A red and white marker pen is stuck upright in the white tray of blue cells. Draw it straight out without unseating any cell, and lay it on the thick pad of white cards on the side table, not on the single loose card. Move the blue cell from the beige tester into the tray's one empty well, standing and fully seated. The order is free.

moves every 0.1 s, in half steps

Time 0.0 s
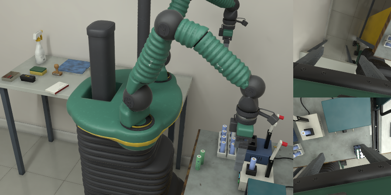C530 R578676461500600500476500403110e516571491 L608664656500600500475500403110e544572618

R498498499 L498496499
B495500505
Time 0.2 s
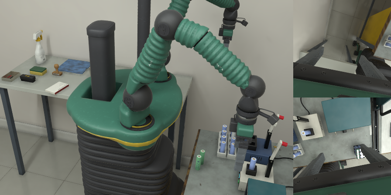C530 R578676461500600500476500403110e516571491 L608664656500600500476500403110e544572618

B484498519
B470496536
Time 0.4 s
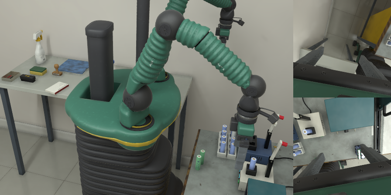C530 R579676465499600500479500402110e515571492 L601665660499600500479500402110e540572620

B457495550
L483492502 B449494560
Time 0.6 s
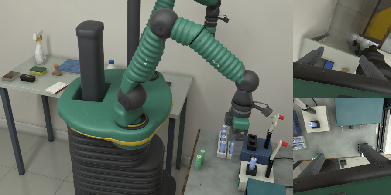C530 R575676474499600500488500401110e510570496 L581664671499600500487500401110e526572624

B446493563
B449493560
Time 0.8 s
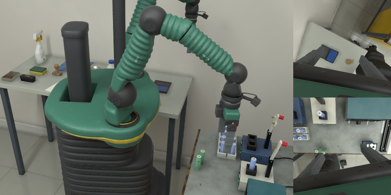C530 R570675485500600500497500400110e504570499 L557664682500600500497500400110e508572629

B457494551
B469496537
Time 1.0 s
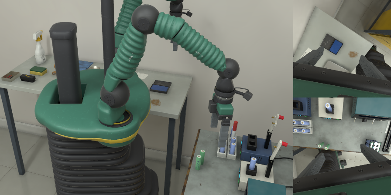C530 R566675491500600500504500400110e500571502 L539664687501600500504500400110e492572631

B484498519
hold
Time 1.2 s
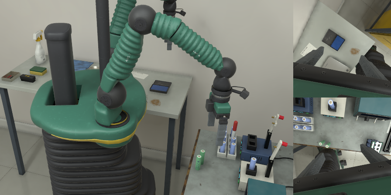C530 R565675492500600500506500400110e498571502 L534664687501600500506500400110e486572632

hold
hold
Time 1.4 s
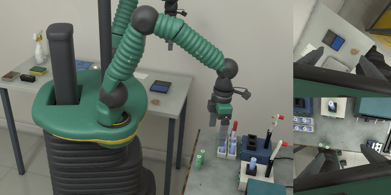C530 R567676493500600500506500400110e498571503 L536664687500600500506500400110e486572632

R496496500
hold
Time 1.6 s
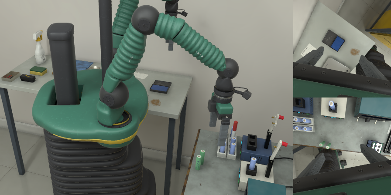C530 R566676493500600500506500400110e498571503 L536664688500600500506500400110e486572632

hold
hold
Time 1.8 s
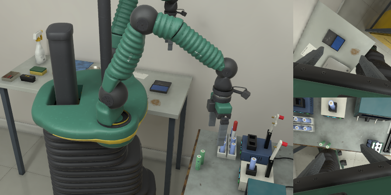C530 R566675493500600500506500400110e498571503 L535664688500600500506500400110e486572632

hold
hold
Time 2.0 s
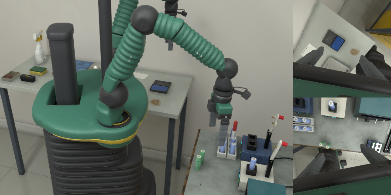C530 R566676493500600500506500400110e498571503 L536664688500600500506500400110e486572632

hold
R503500499 L507502477498502495497
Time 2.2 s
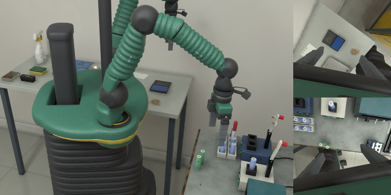C530 R566676493500600500506500400110e498571503 L536664687500600500506500400109e486572632

R510502498501504498494 L520510452498506490492
R516506499499506497500 L534516425497510485500
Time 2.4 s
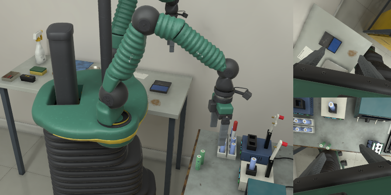C530 R568676493500600500504500400104e499571502 L539666681504600499503499400102e485571630

R521508499499506497495 L543520407495510479495
R525510499500506496500 L548522399494510477500
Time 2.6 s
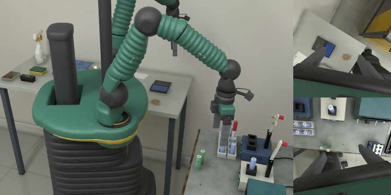C530 R570677493501600499502499400099e500572502 L544669671512599497499497400097e483570627

R530510499500506496494 L549524397494512477495
R533512501500508496500 L549524397494514477500
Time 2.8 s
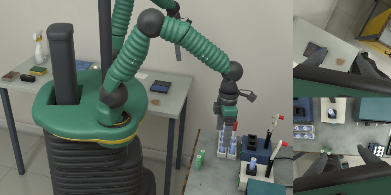C530 R574679493502600499500499400093e503573502 L549672661520598494494495400092e481568623

R537514503500510496494 L549524397494512477494
R539514502499510493500 L549522397495512475500
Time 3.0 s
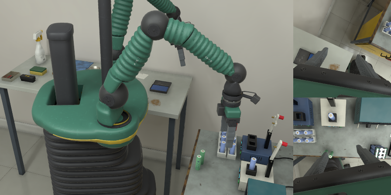C530 R578681493504600499496500400087e506574501 L554675650527596492490494401086e480568621

R538514501499510493493 L547522396495512475495
R537516503499510493500 L546522398494512477500
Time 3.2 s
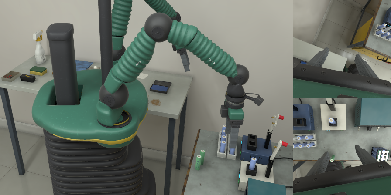C530 R582682494506600499492499400080e509576501 L560677640535593489485494401081e479567619

R539514502499510493494 L549524397494514477495
R539514502498510495500 L550524398492514476500
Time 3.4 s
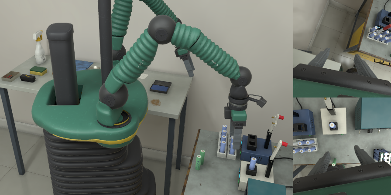C530 R586684494508600498489499401074e511578501 L565680629541590485480493402076e481567619

R539514502498510495494 L549522397492512476495
R537514503501510494500 L546520402494512477500
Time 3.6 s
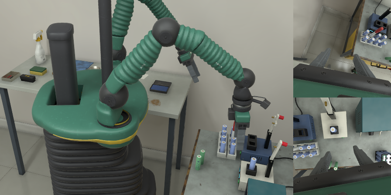C530 R590686494509600498485499401068e515580502 L570683618547586481475493403071e483568619

R532512503501508494494 L543518407496512478494
R526510502500506496500 L535514423495510479500
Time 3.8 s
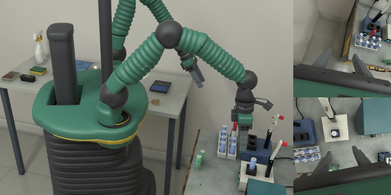C530 R594688494511599498482500402062e517581502 L574685609553582478470494405065e486569621

R521506502497506496500 L526510441495506484500
R517506502499506497500 L520506452495506488500
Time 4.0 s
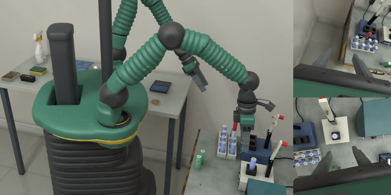C530 R596689495512599497480499402062e519583502 L577687604556579476469494405065e489571626

R517504502500504496500 L519506454497506489500
R518506500500504496494 L525508443497506487495
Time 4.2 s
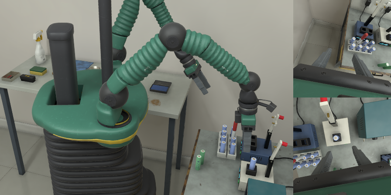C530 R598690495513599497479500402056e520584502 L579688599558577474466494406060e492572624

R524508501500506496500 L535514423496508482500
R529510501500508496496 L543518407496512478495e568526434
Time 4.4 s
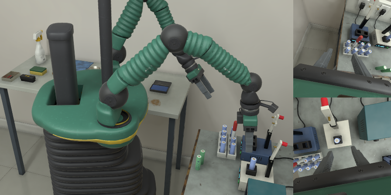C530 R601691495514599496476500403052e522585502 L583690590562573470462494408055e498573619

R529512501499508497500 L549520401495512475500e570534421
R526508502499506497500 L549520399495510475495e565540412
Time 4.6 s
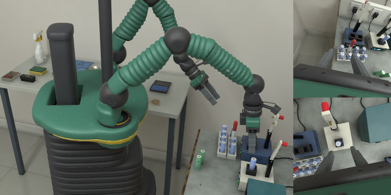C530 R604692495515599496473500404052e524587503 L588693579566567466458496409050e505577611

R520506501500504496500 L543520403496510478500e558546409
R515502501500504496496 L538514414496510478500e546544411
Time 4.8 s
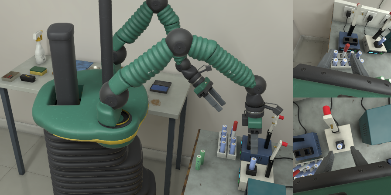C530 R606693495516599496472500404048e526589503 L593695570570561463454498411050e511581602

R509502500499504497500 L528510433496508482500e530538428
R505500503 L517506457497504489500e517528450
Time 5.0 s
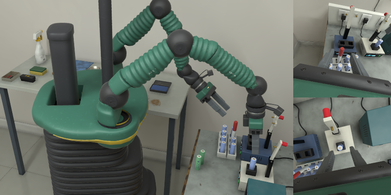C530 R607694495516599495471500404048e526589503 L596696563572557460452500412050e514585594

L507500481498502495500
L500496496499500497497
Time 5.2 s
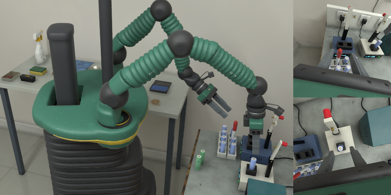C530 R608694495516599495471500404048e527590503 L597696562573556460451500413050e515587591

hold
hold
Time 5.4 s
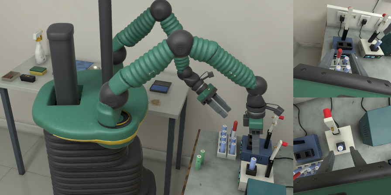C530 R608694495517598495471500404048e527590503 L596696562573556460452500412047e515587591

hold
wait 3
R496494503 L496494503
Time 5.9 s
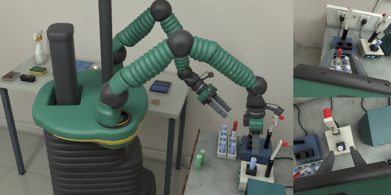C530 R608694495517599495471500404048e527590503 L597696562573556460452500412047e515587591

R495492502
hold
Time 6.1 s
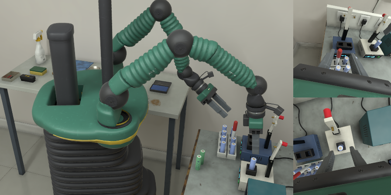C530 R607693495517598495471500404048e526589504 L596696562573556460452500412047e515586591

R496496503 L496496503
hold
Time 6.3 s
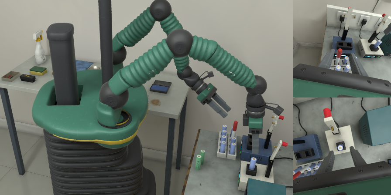C530 R607693495517598495471500404048e526589504 L596696562573556460452500412047e515586591

hold
R500516504 L507512499499500497500e516520486
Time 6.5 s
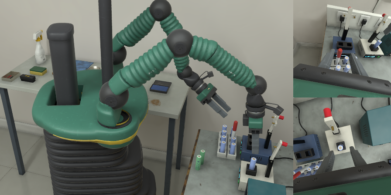C530 R607693496517598495471500404048e526589504 L596696562573556460452500412047e515586591

R501538507500502500496 L517530498498500495497e532540469
R504556509 L525548495496502494500e543560459
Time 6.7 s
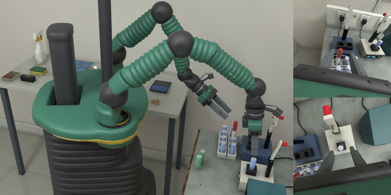C530 R607697496516599495470500405047e528591504 L598699562573554459451500413044e517590588

R505560507 L530552493495502493500
R504552505 L529546492496500494500
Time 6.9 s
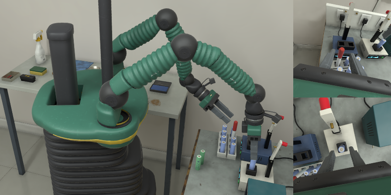C530 R608704497516599495470500405044e531594504 L601705561574552458451500413044e522596585

R503540504 L524534492498498495500
R501530503 L518524491
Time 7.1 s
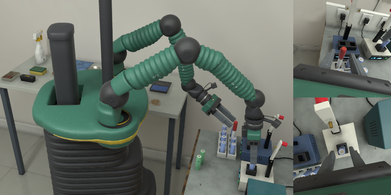C530 R609709497516599495470500405044e533597504 L604709560575551458451500413044e525601583

R502524501 L514518491498500499500
R500514500 L509508496
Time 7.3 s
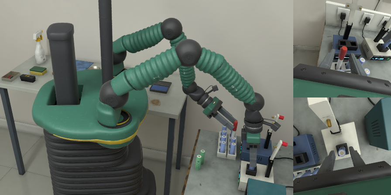C530 R609712497516599495470500405044e534599504 L606712559575550458451500413044e527604582

hold
L499496502
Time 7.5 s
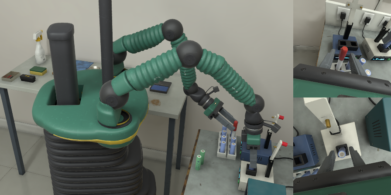C530 R610713497516599495470500405044e534599504 L607712558575550457451500413044e527605582

R496496503498500499460 L496496503500500500460
R497496501500500500460 L497496501500500500460
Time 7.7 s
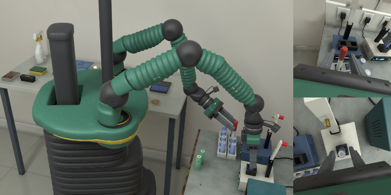C530 R609713497517598495470500405044e534599504 L607712558575550457451500413038e527605582

R499496502500500500460 L499496502500500500462
R499496502500500500470
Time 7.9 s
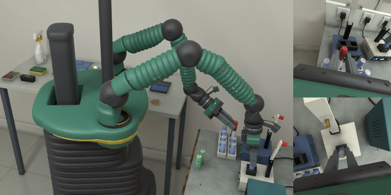C530 R609713497516599495470500405020e534599504 L607712558575550457451500413019e527605582

hold
hold
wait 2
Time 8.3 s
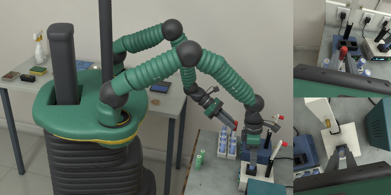C530 R610713497516599495470500405020e535599504 L607712558575550457451500413019e527605583

R496484503 L497478501
R496472503 L497458501
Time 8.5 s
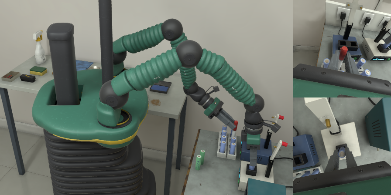C530 R609712497516599495470500405020e534599504 L607711558575550457451500413019e526604583

R497464501 L496440503
R497462501 L496428503
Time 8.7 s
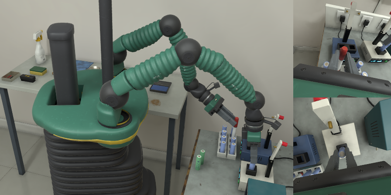C530 R609709497516599495470500405020e533597504 L607705558575550458451500413019e524599584

R499458502 L494410504502500501500
R499454506 L486404509503500504500
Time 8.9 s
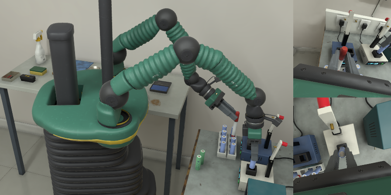C530 R610705497517598495470500405020e532595504 L606697559575551458451500413019e519592585

R495454518 L465426525509502514500
R494458533 L442460542516504526500
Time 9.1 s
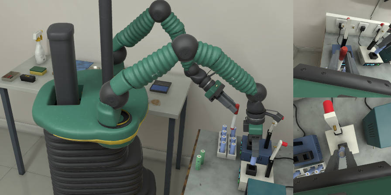C530 R610700498516599495470500405020e530593505 L604688560573554459451500413019e512585589

R495474554500498500500 L429486556519504532500
R495490567 L428498557521504533500
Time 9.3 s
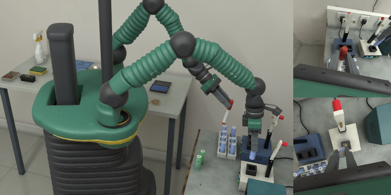C530 R609698503517598495470500404020e529592507 L596687565566565462449501414019e506579594

R496500565 L437504548518502530500
R497500555 L448504541517502524500
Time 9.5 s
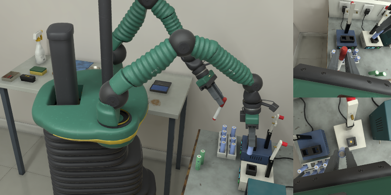C530 R609698510516599495471500404020e529592511 L590687571558574466448501414019e501575600

R496500547500498500500 L452502536516502522500e477486527
R496500547 L452500536514502521500e477488506
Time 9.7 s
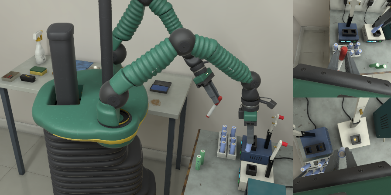C530 R609698515516599495471500404020e529592513 L585687574552580470448502415019e498573603

R495500549 L449502537513502523500
R496498552 L444506539515502523500
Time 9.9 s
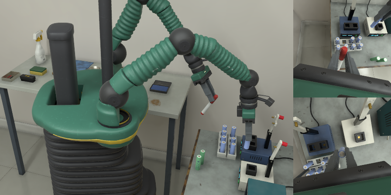C530 R608699520516599495472500404020e529592516 L580687578546584473447502415019e495572602

R495500558501498498500 L436506546519502528500
R495500567 L429504551522502532500
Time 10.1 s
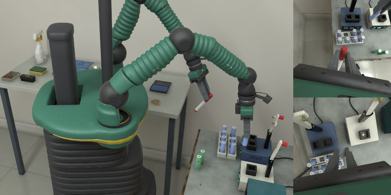C530 R608699526517598495472500404020e529592519 L574688582539589477446502416019e492571600

R494500573 L423502557523502534500
R495500576500498500500 L422502559522504536500
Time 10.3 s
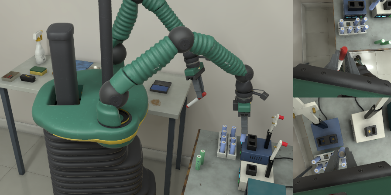C530 R608699533517598495472500404020e529593522 L567688587528595484445502417019e490570599

R495500576 L422500559524504537500
R496502574 L422500559525502535500
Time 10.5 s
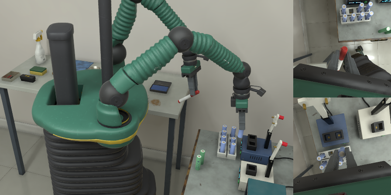C530 R607700541517599495473500404020e530595526 L559688593516598491443501418019e488570598

R496500572 L422498559525502535500
R495502571501498498500 L422496556523502534500
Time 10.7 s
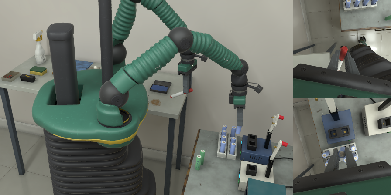C530 R607700549516599495473500404020e530596530 L552688599505600499442502418019e488570598

R495510558 L425496554523504534500
R496518543 L429496551522504532500
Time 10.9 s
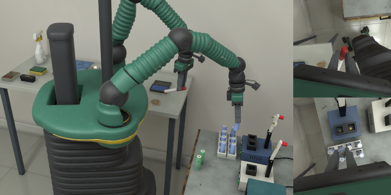C530 R607701556517598495474500404020e530598533 L544688605494600506441501419019e488570597

R497522523 L442496542518502527500
R497518510 L459496528513500518500
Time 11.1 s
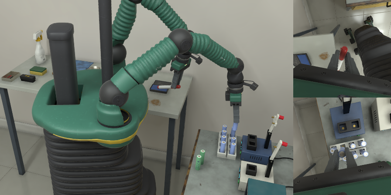C530 R607704559517598495474500403020e531600535 L538687610484598512440500420019e489570596

R497510501 L475496514508500511500
hold
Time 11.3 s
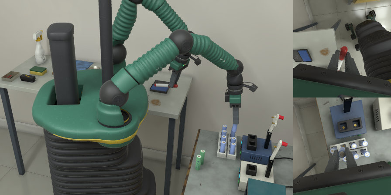C530 R607706559517598496474500403020e531601536 L536687611480597515441500420019e489570596

hold
hold
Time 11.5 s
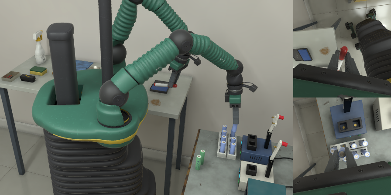C530 R607706559517598496474500403020e531601536 L535687612480597515440500420019e489570596

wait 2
R500498496 L497498496
hold
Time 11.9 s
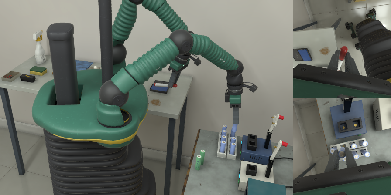C530 R607706559517598496474500403020e531601535 L535687611480597515440500420019e489570596

hold
R496496498
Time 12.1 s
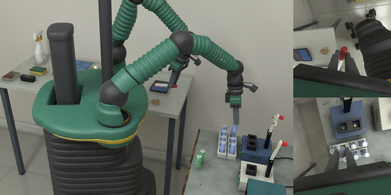C530 R607706558517598496474500403020e531601535 L535687611480597515440500420019e489570596

hold
hold
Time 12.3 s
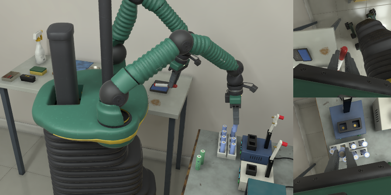C530 R607706558517598496474500403020e531600535 L535687611480597515440500420019e489570596

R498516499499500502500
R498538499
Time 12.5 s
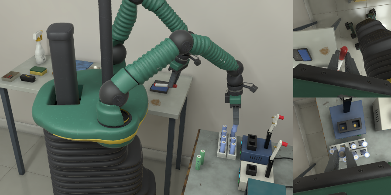C530 R607707558517598495474500403020e532601536 L535687611480597515440500420019e489570596

R498552499
R498552499
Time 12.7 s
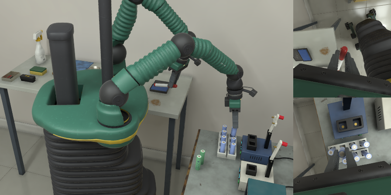C530 R607713558516599495474499404020e533605536 L535687611480597515440500420019e489570596

R498542499
R498530499
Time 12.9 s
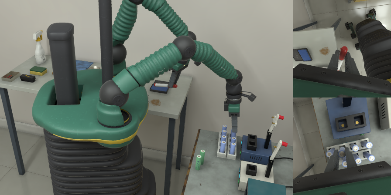C530 R607718558516599495474499403020e535607537 L535687611480597515440500420019e489570596

R498524499
R496524498
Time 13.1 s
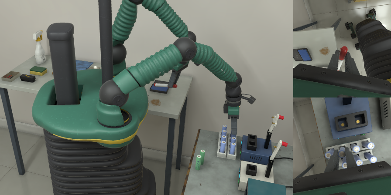C530 R607721558516599495474500403020e535609537 L535687611480597515440500420019e489570596

R498524499
R498522499
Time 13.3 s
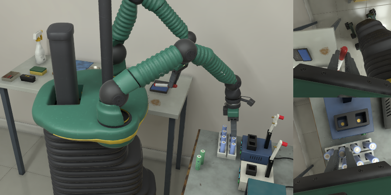C530 R607724558516599495474500403020e536611538 L535687611480597515440500420019e489570596

R498514499
hold
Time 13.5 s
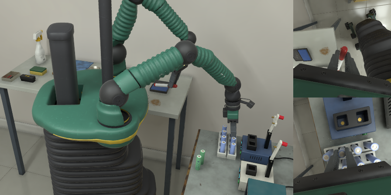C530 R607726558516599495474500403020e537612538 L535687611480597515440500420019e489570596

hold
R496498498500500500510
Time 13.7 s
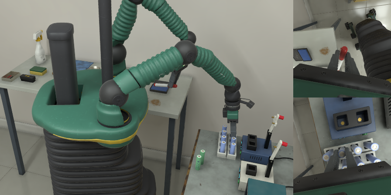C530 R607726558517598495474500403020e537612538 L535687611480597515440500420019e489570596

R498498499499500502509
R498498499
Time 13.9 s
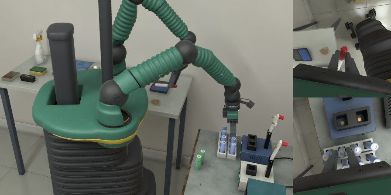C530 R607726558516599495474499403029e537612538 L535687611480597515440500420019e489570596

hold
R496486498
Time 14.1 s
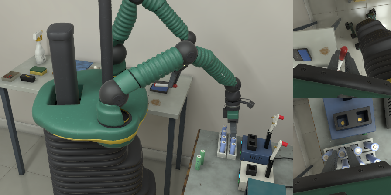C530 R607726558516599495474499403029e537612538 L535687611480597515440500420019e489570596

R496466498
R498444499
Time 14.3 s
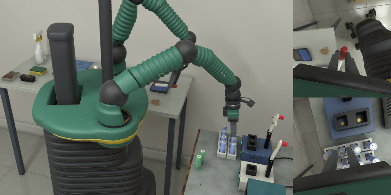C530 R607723558516599495474499403029e536610538 L535687611480597515440500420019e489570596

R496428498e486464484
R485420490502500501510
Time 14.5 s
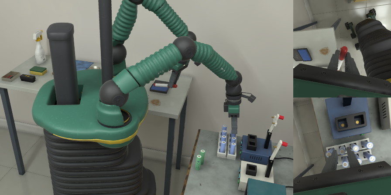C530 R607716558516599495474499403029e534606537 L535688611480597515440500420019e489570596

R466418474501500503500
R446424461502500505514
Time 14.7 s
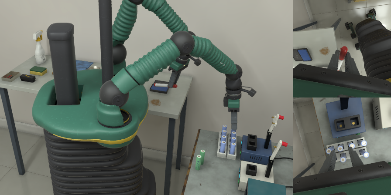C530 R604708556516599496474500403039e531599534 L535688611480597515440500420019e489571596

R430440448501500507500
R422450442502500510514
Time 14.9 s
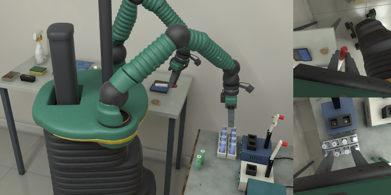C530 R597702551514599496474500403052e526592530 L535687611480597515440500420019e489571596

R420454441502500510500
R420456441502500510513
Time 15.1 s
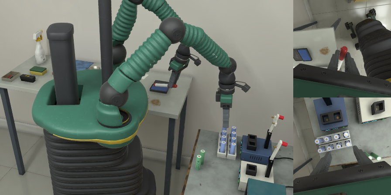C530 R589697545511599497474500403066e520585525 L535687611480597515440500420019e489571596

R420456441502500510500
R420454441502500510514
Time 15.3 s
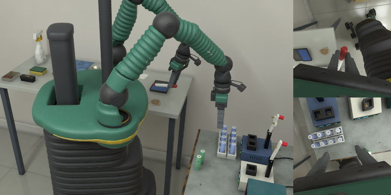C530 R581693539509600498474500403079e514579521 L535687611480597515440500420019e489571596

R419454443502500510500
R421456444502500510512
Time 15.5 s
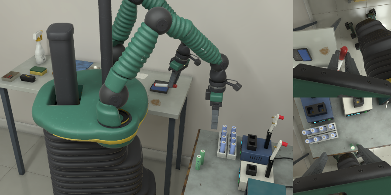C530 R573688533506600499474500403093e507575518 L535687611480597515440500420019e489571596

R425458445502500510500
R438464455502500510505
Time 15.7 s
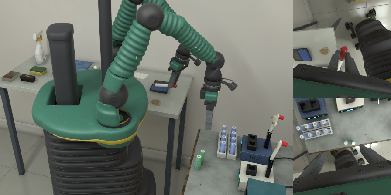C530 R565684527503600500474500403105e500571515 L535687611480597515440500420019e489571596

R454474467
R472484481500500504500
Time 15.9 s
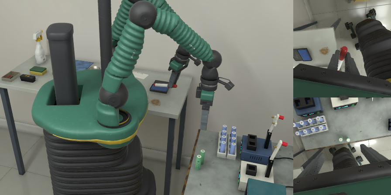C530 R561681524501600500475500403110e495569513 L535687611480597515440500420019e489571596

hold
hold
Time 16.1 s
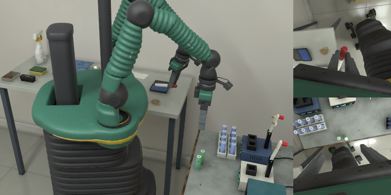C530 R559680523500600500474500403110e494569513 L535687611480597515440500420019e489571596

R497498501
hold
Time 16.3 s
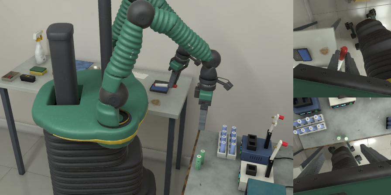C530 R559680523500600500474500403110e494569513 L535687611480597515440500420019e489571596

hold
B496502502
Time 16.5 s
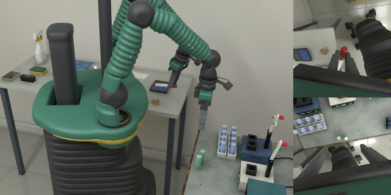C530 R559680523500600500475500403110e494569513 L535687611480597515440500420019e489571596

B488505506
B480509509
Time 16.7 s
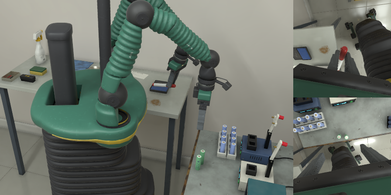C530 R557681525499600500476500403110e492569514 L532688613479597516441500419019e487571597

B472513513
B464516517
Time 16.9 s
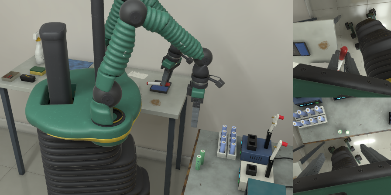C530 R550681530500600500478500403110e487569517 L523687617479597515443500418019e480571600

B457519520
B451521523
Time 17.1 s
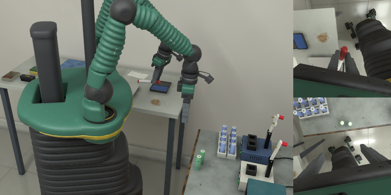C530 R541681537500600500481500402110e479569522 L511687623479597514446500416019e469571604

B446523525
B441524527
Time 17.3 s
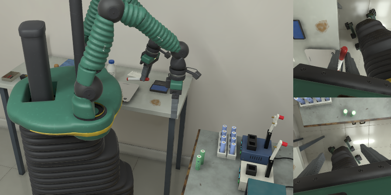C530 R529681545500600500485500401110e468569527 L496688630478597513449500414019e456571609

R496496498 B438526529
B437527529
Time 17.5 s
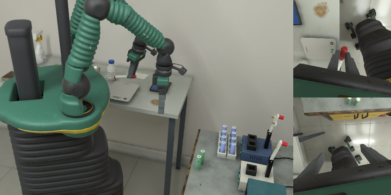C530 R516680553500600500489500401110e456569533 L479687637478597512453500412019e440571614

B436527529
B436527530
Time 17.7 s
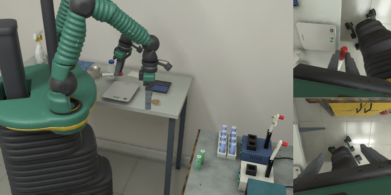C530 R502680561500600500494500400110e443569538 L461687643477597511457500410019e423571618

B438526529
B441525528
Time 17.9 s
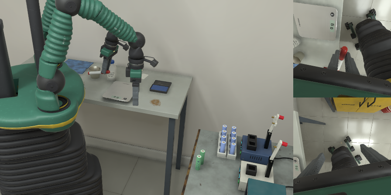C530 R487680569500600500498500400110e430569543 L443687649477597510461500408019e407571622

B445524526
B450522523
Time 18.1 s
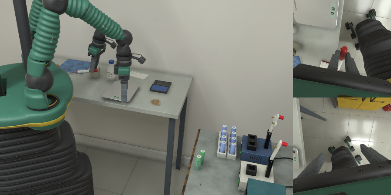C530 R475680574500600500502500400110e418569546 L428687653477597509465500406019e392571625

B456519520
B462516518
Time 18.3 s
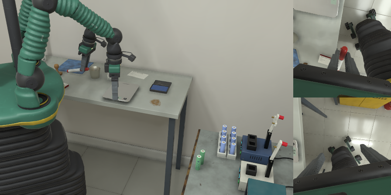C530 R465680579500600500505500400110e409569549 L416687656476597508467500405019e380571626

B469513514
B478510510
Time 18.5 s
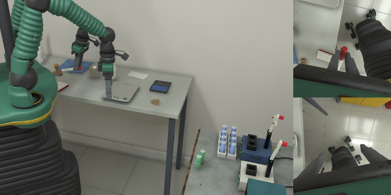C530 R458680581500600500507500400110e402569551 L407687657476597508469500405019e371571627

B487506507
B494502503
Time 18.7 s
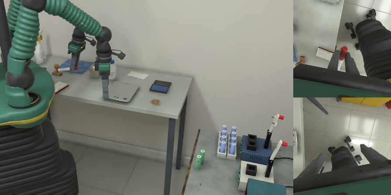C530 R456680582500600500508500400110e399569551 L404687658476597508470500405019e367571628

hold
hold
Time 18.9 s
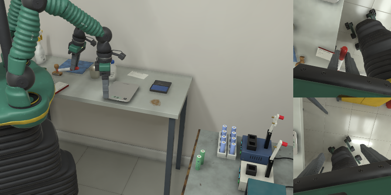C530 R456680582500600500508500400110e398569551 L405688657476597508470500405019e366571628

hold
hold
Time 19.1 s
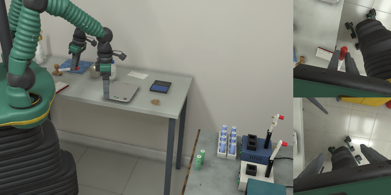C530 R456681581500600500507500400110e398569551 L405687657476597508470500405019e367571628

hold
hold
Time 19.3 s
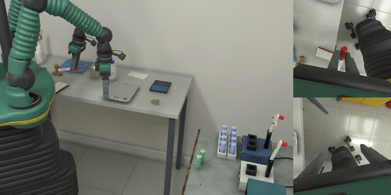C530 R456680582500600500508500400110e398569551 L405687657476597508470500405019e366571628

hold
hold
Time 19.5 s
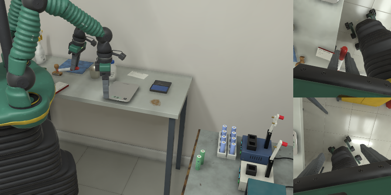C530 R456680582500600500508500400110e398569551 L405687657476597508470500405019e366571628

L490504511499492502500
L479512523498482504500
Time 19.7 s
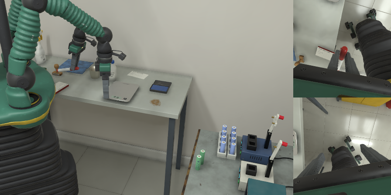C530 R456680581500600500507500400110e398569551 L404688659475596507474500404019e367571628

L472522537499472506500
L467528546498466508500
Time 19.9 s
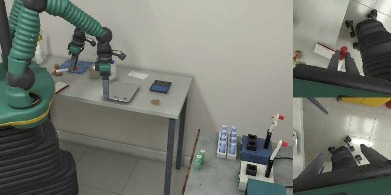C530 R456680581500600500507500400110e398569551 L401691663471596503484499401019e370572629

L463530551498464508500
L462530552498462508500
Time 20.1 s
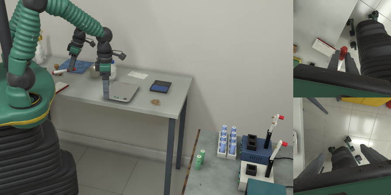C530 R456680582500600500507500400110e398569551 L397695668468595498498497400019e375575631

L460530551498462508500
L461530550498462508500
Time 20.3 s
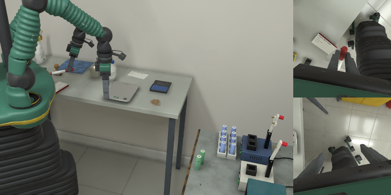C530 R456680582500600500507500400110e398569551 L393698673466594492512496401019e381578635

L463530551498462508500
L465530551499462511500
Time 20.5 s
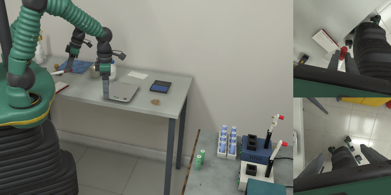C530 R456680582500600500507500400110e398569551 L389702679464592486526496403019e385581639

L463530551499462511500
L464530549498462508500
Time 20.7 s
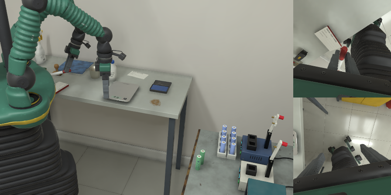C530 R456680582500600500507500400110e398569551 L386705684462591481539497408019e390586645

L464530549498462508500e532548557
L464532549498462508500e530554560
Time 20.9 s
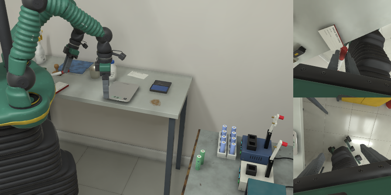C530 R456680582500600500507500400110e398569551 L382709689463589474552497414019e393591651

L465540550498464508500
L466550548500464509500
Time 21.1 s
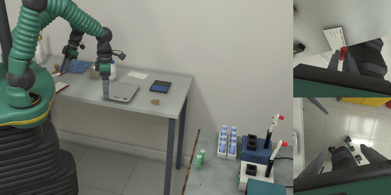C530 R456680582500600500507500400110e398569551 L379713695464588469563498422019e396597658

L472566542501470507500
L478578529500478504500
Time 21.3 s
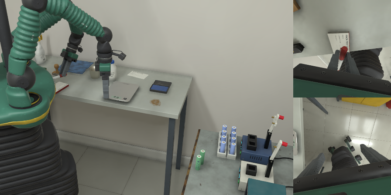C530 R456680582500600500507500400110e398569551 L376721699464586464570500429019e398605666

L488574514502488501500
L495560504
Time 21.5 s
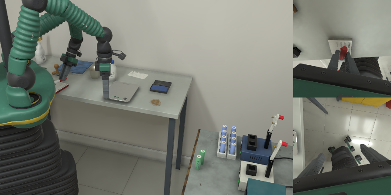C530 R456680582500600500507500400110e398569551 L375729700465586463573500432019e398612671

L498542499
L499526497501500498500
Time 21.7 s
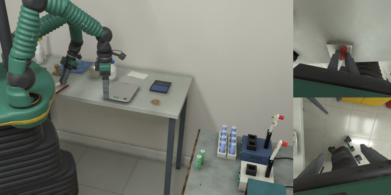C530 R456680582500600500507500400110e398569551 L375733700465586464573500431019e399615673

L499512497
hold
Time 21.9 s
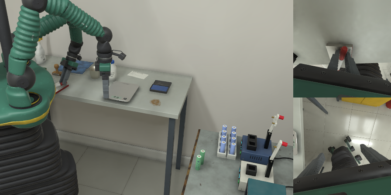C530 R456680582500600500507500400110e398569551 L375734700466587463573500432019e399616674

hold
L499496497
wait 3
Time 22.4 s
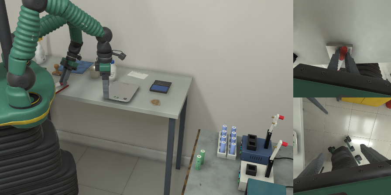C530 R456680582500600500507500400110e398569551 L375734700466587464573500432019e399616673

L499498497500500500515
hold
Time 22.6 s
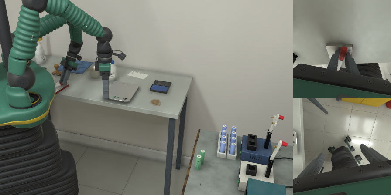C530 R456680582500600500507500400110e398569551 L375734700466587463573500432027e399616673

hold
L498496499
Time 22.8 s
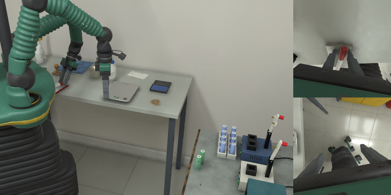C530 R456680582500600500507500400110e398569551 L375734700466587463573500432034e399616673

L498488499
L499470497
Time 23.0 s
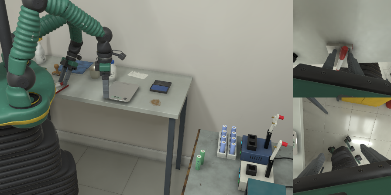C530 R456680582500600500507500400110e398569551 L375733700466587463573500432034e399615673

L500446496500500500526
L501420498
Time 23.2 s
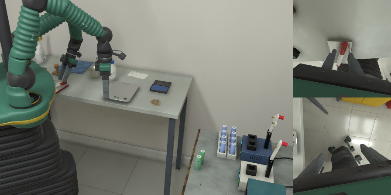C530 R456680582500600500507500400110e398569551 L375727700466587464573500432044e398612672

L498404499500500500540
L499400497500500500534
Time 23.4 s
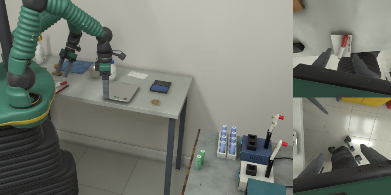C530 R456680582500600500507500400110e398569551 L375717700466587464573500432073e396605669

L499410497499500502530e484454469
L497430496
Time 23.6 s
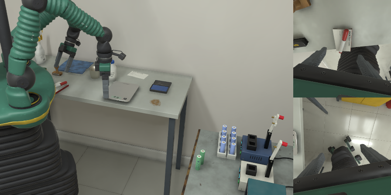C530 R456680582500600500507500400110e398569551 L375708700466587464573500432095e394599666

L499454497
L498478499
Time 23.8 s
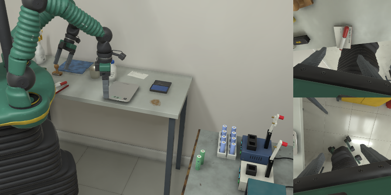C530 R456680582500600500507500400110e398569551 L375704700466587464573500432095e393597664

L498492499
hold
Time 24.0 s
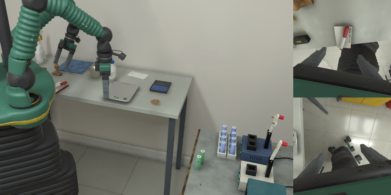C530 R456680582500600500507500400110e398569551 L375704700466587463573500432095e392597664

hold
hold
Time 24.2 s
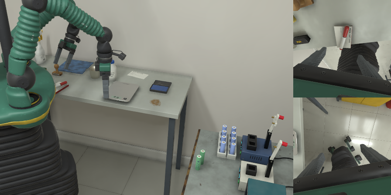C530 R456680582500600500507500400110e398569551 L375704700466586463573500432095e392597664

hold
hold
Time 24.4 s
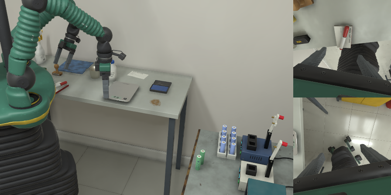C530 R456680582500600500507500400110e398569551 L375704700466586463573500432095e392597664

hold
hold
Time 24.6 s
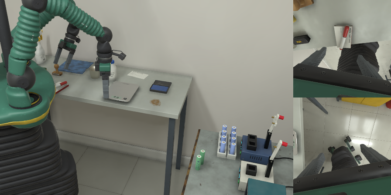C530 R456680582500600500507500400110e398569551 L375704700466586463573500432095e392597664

done
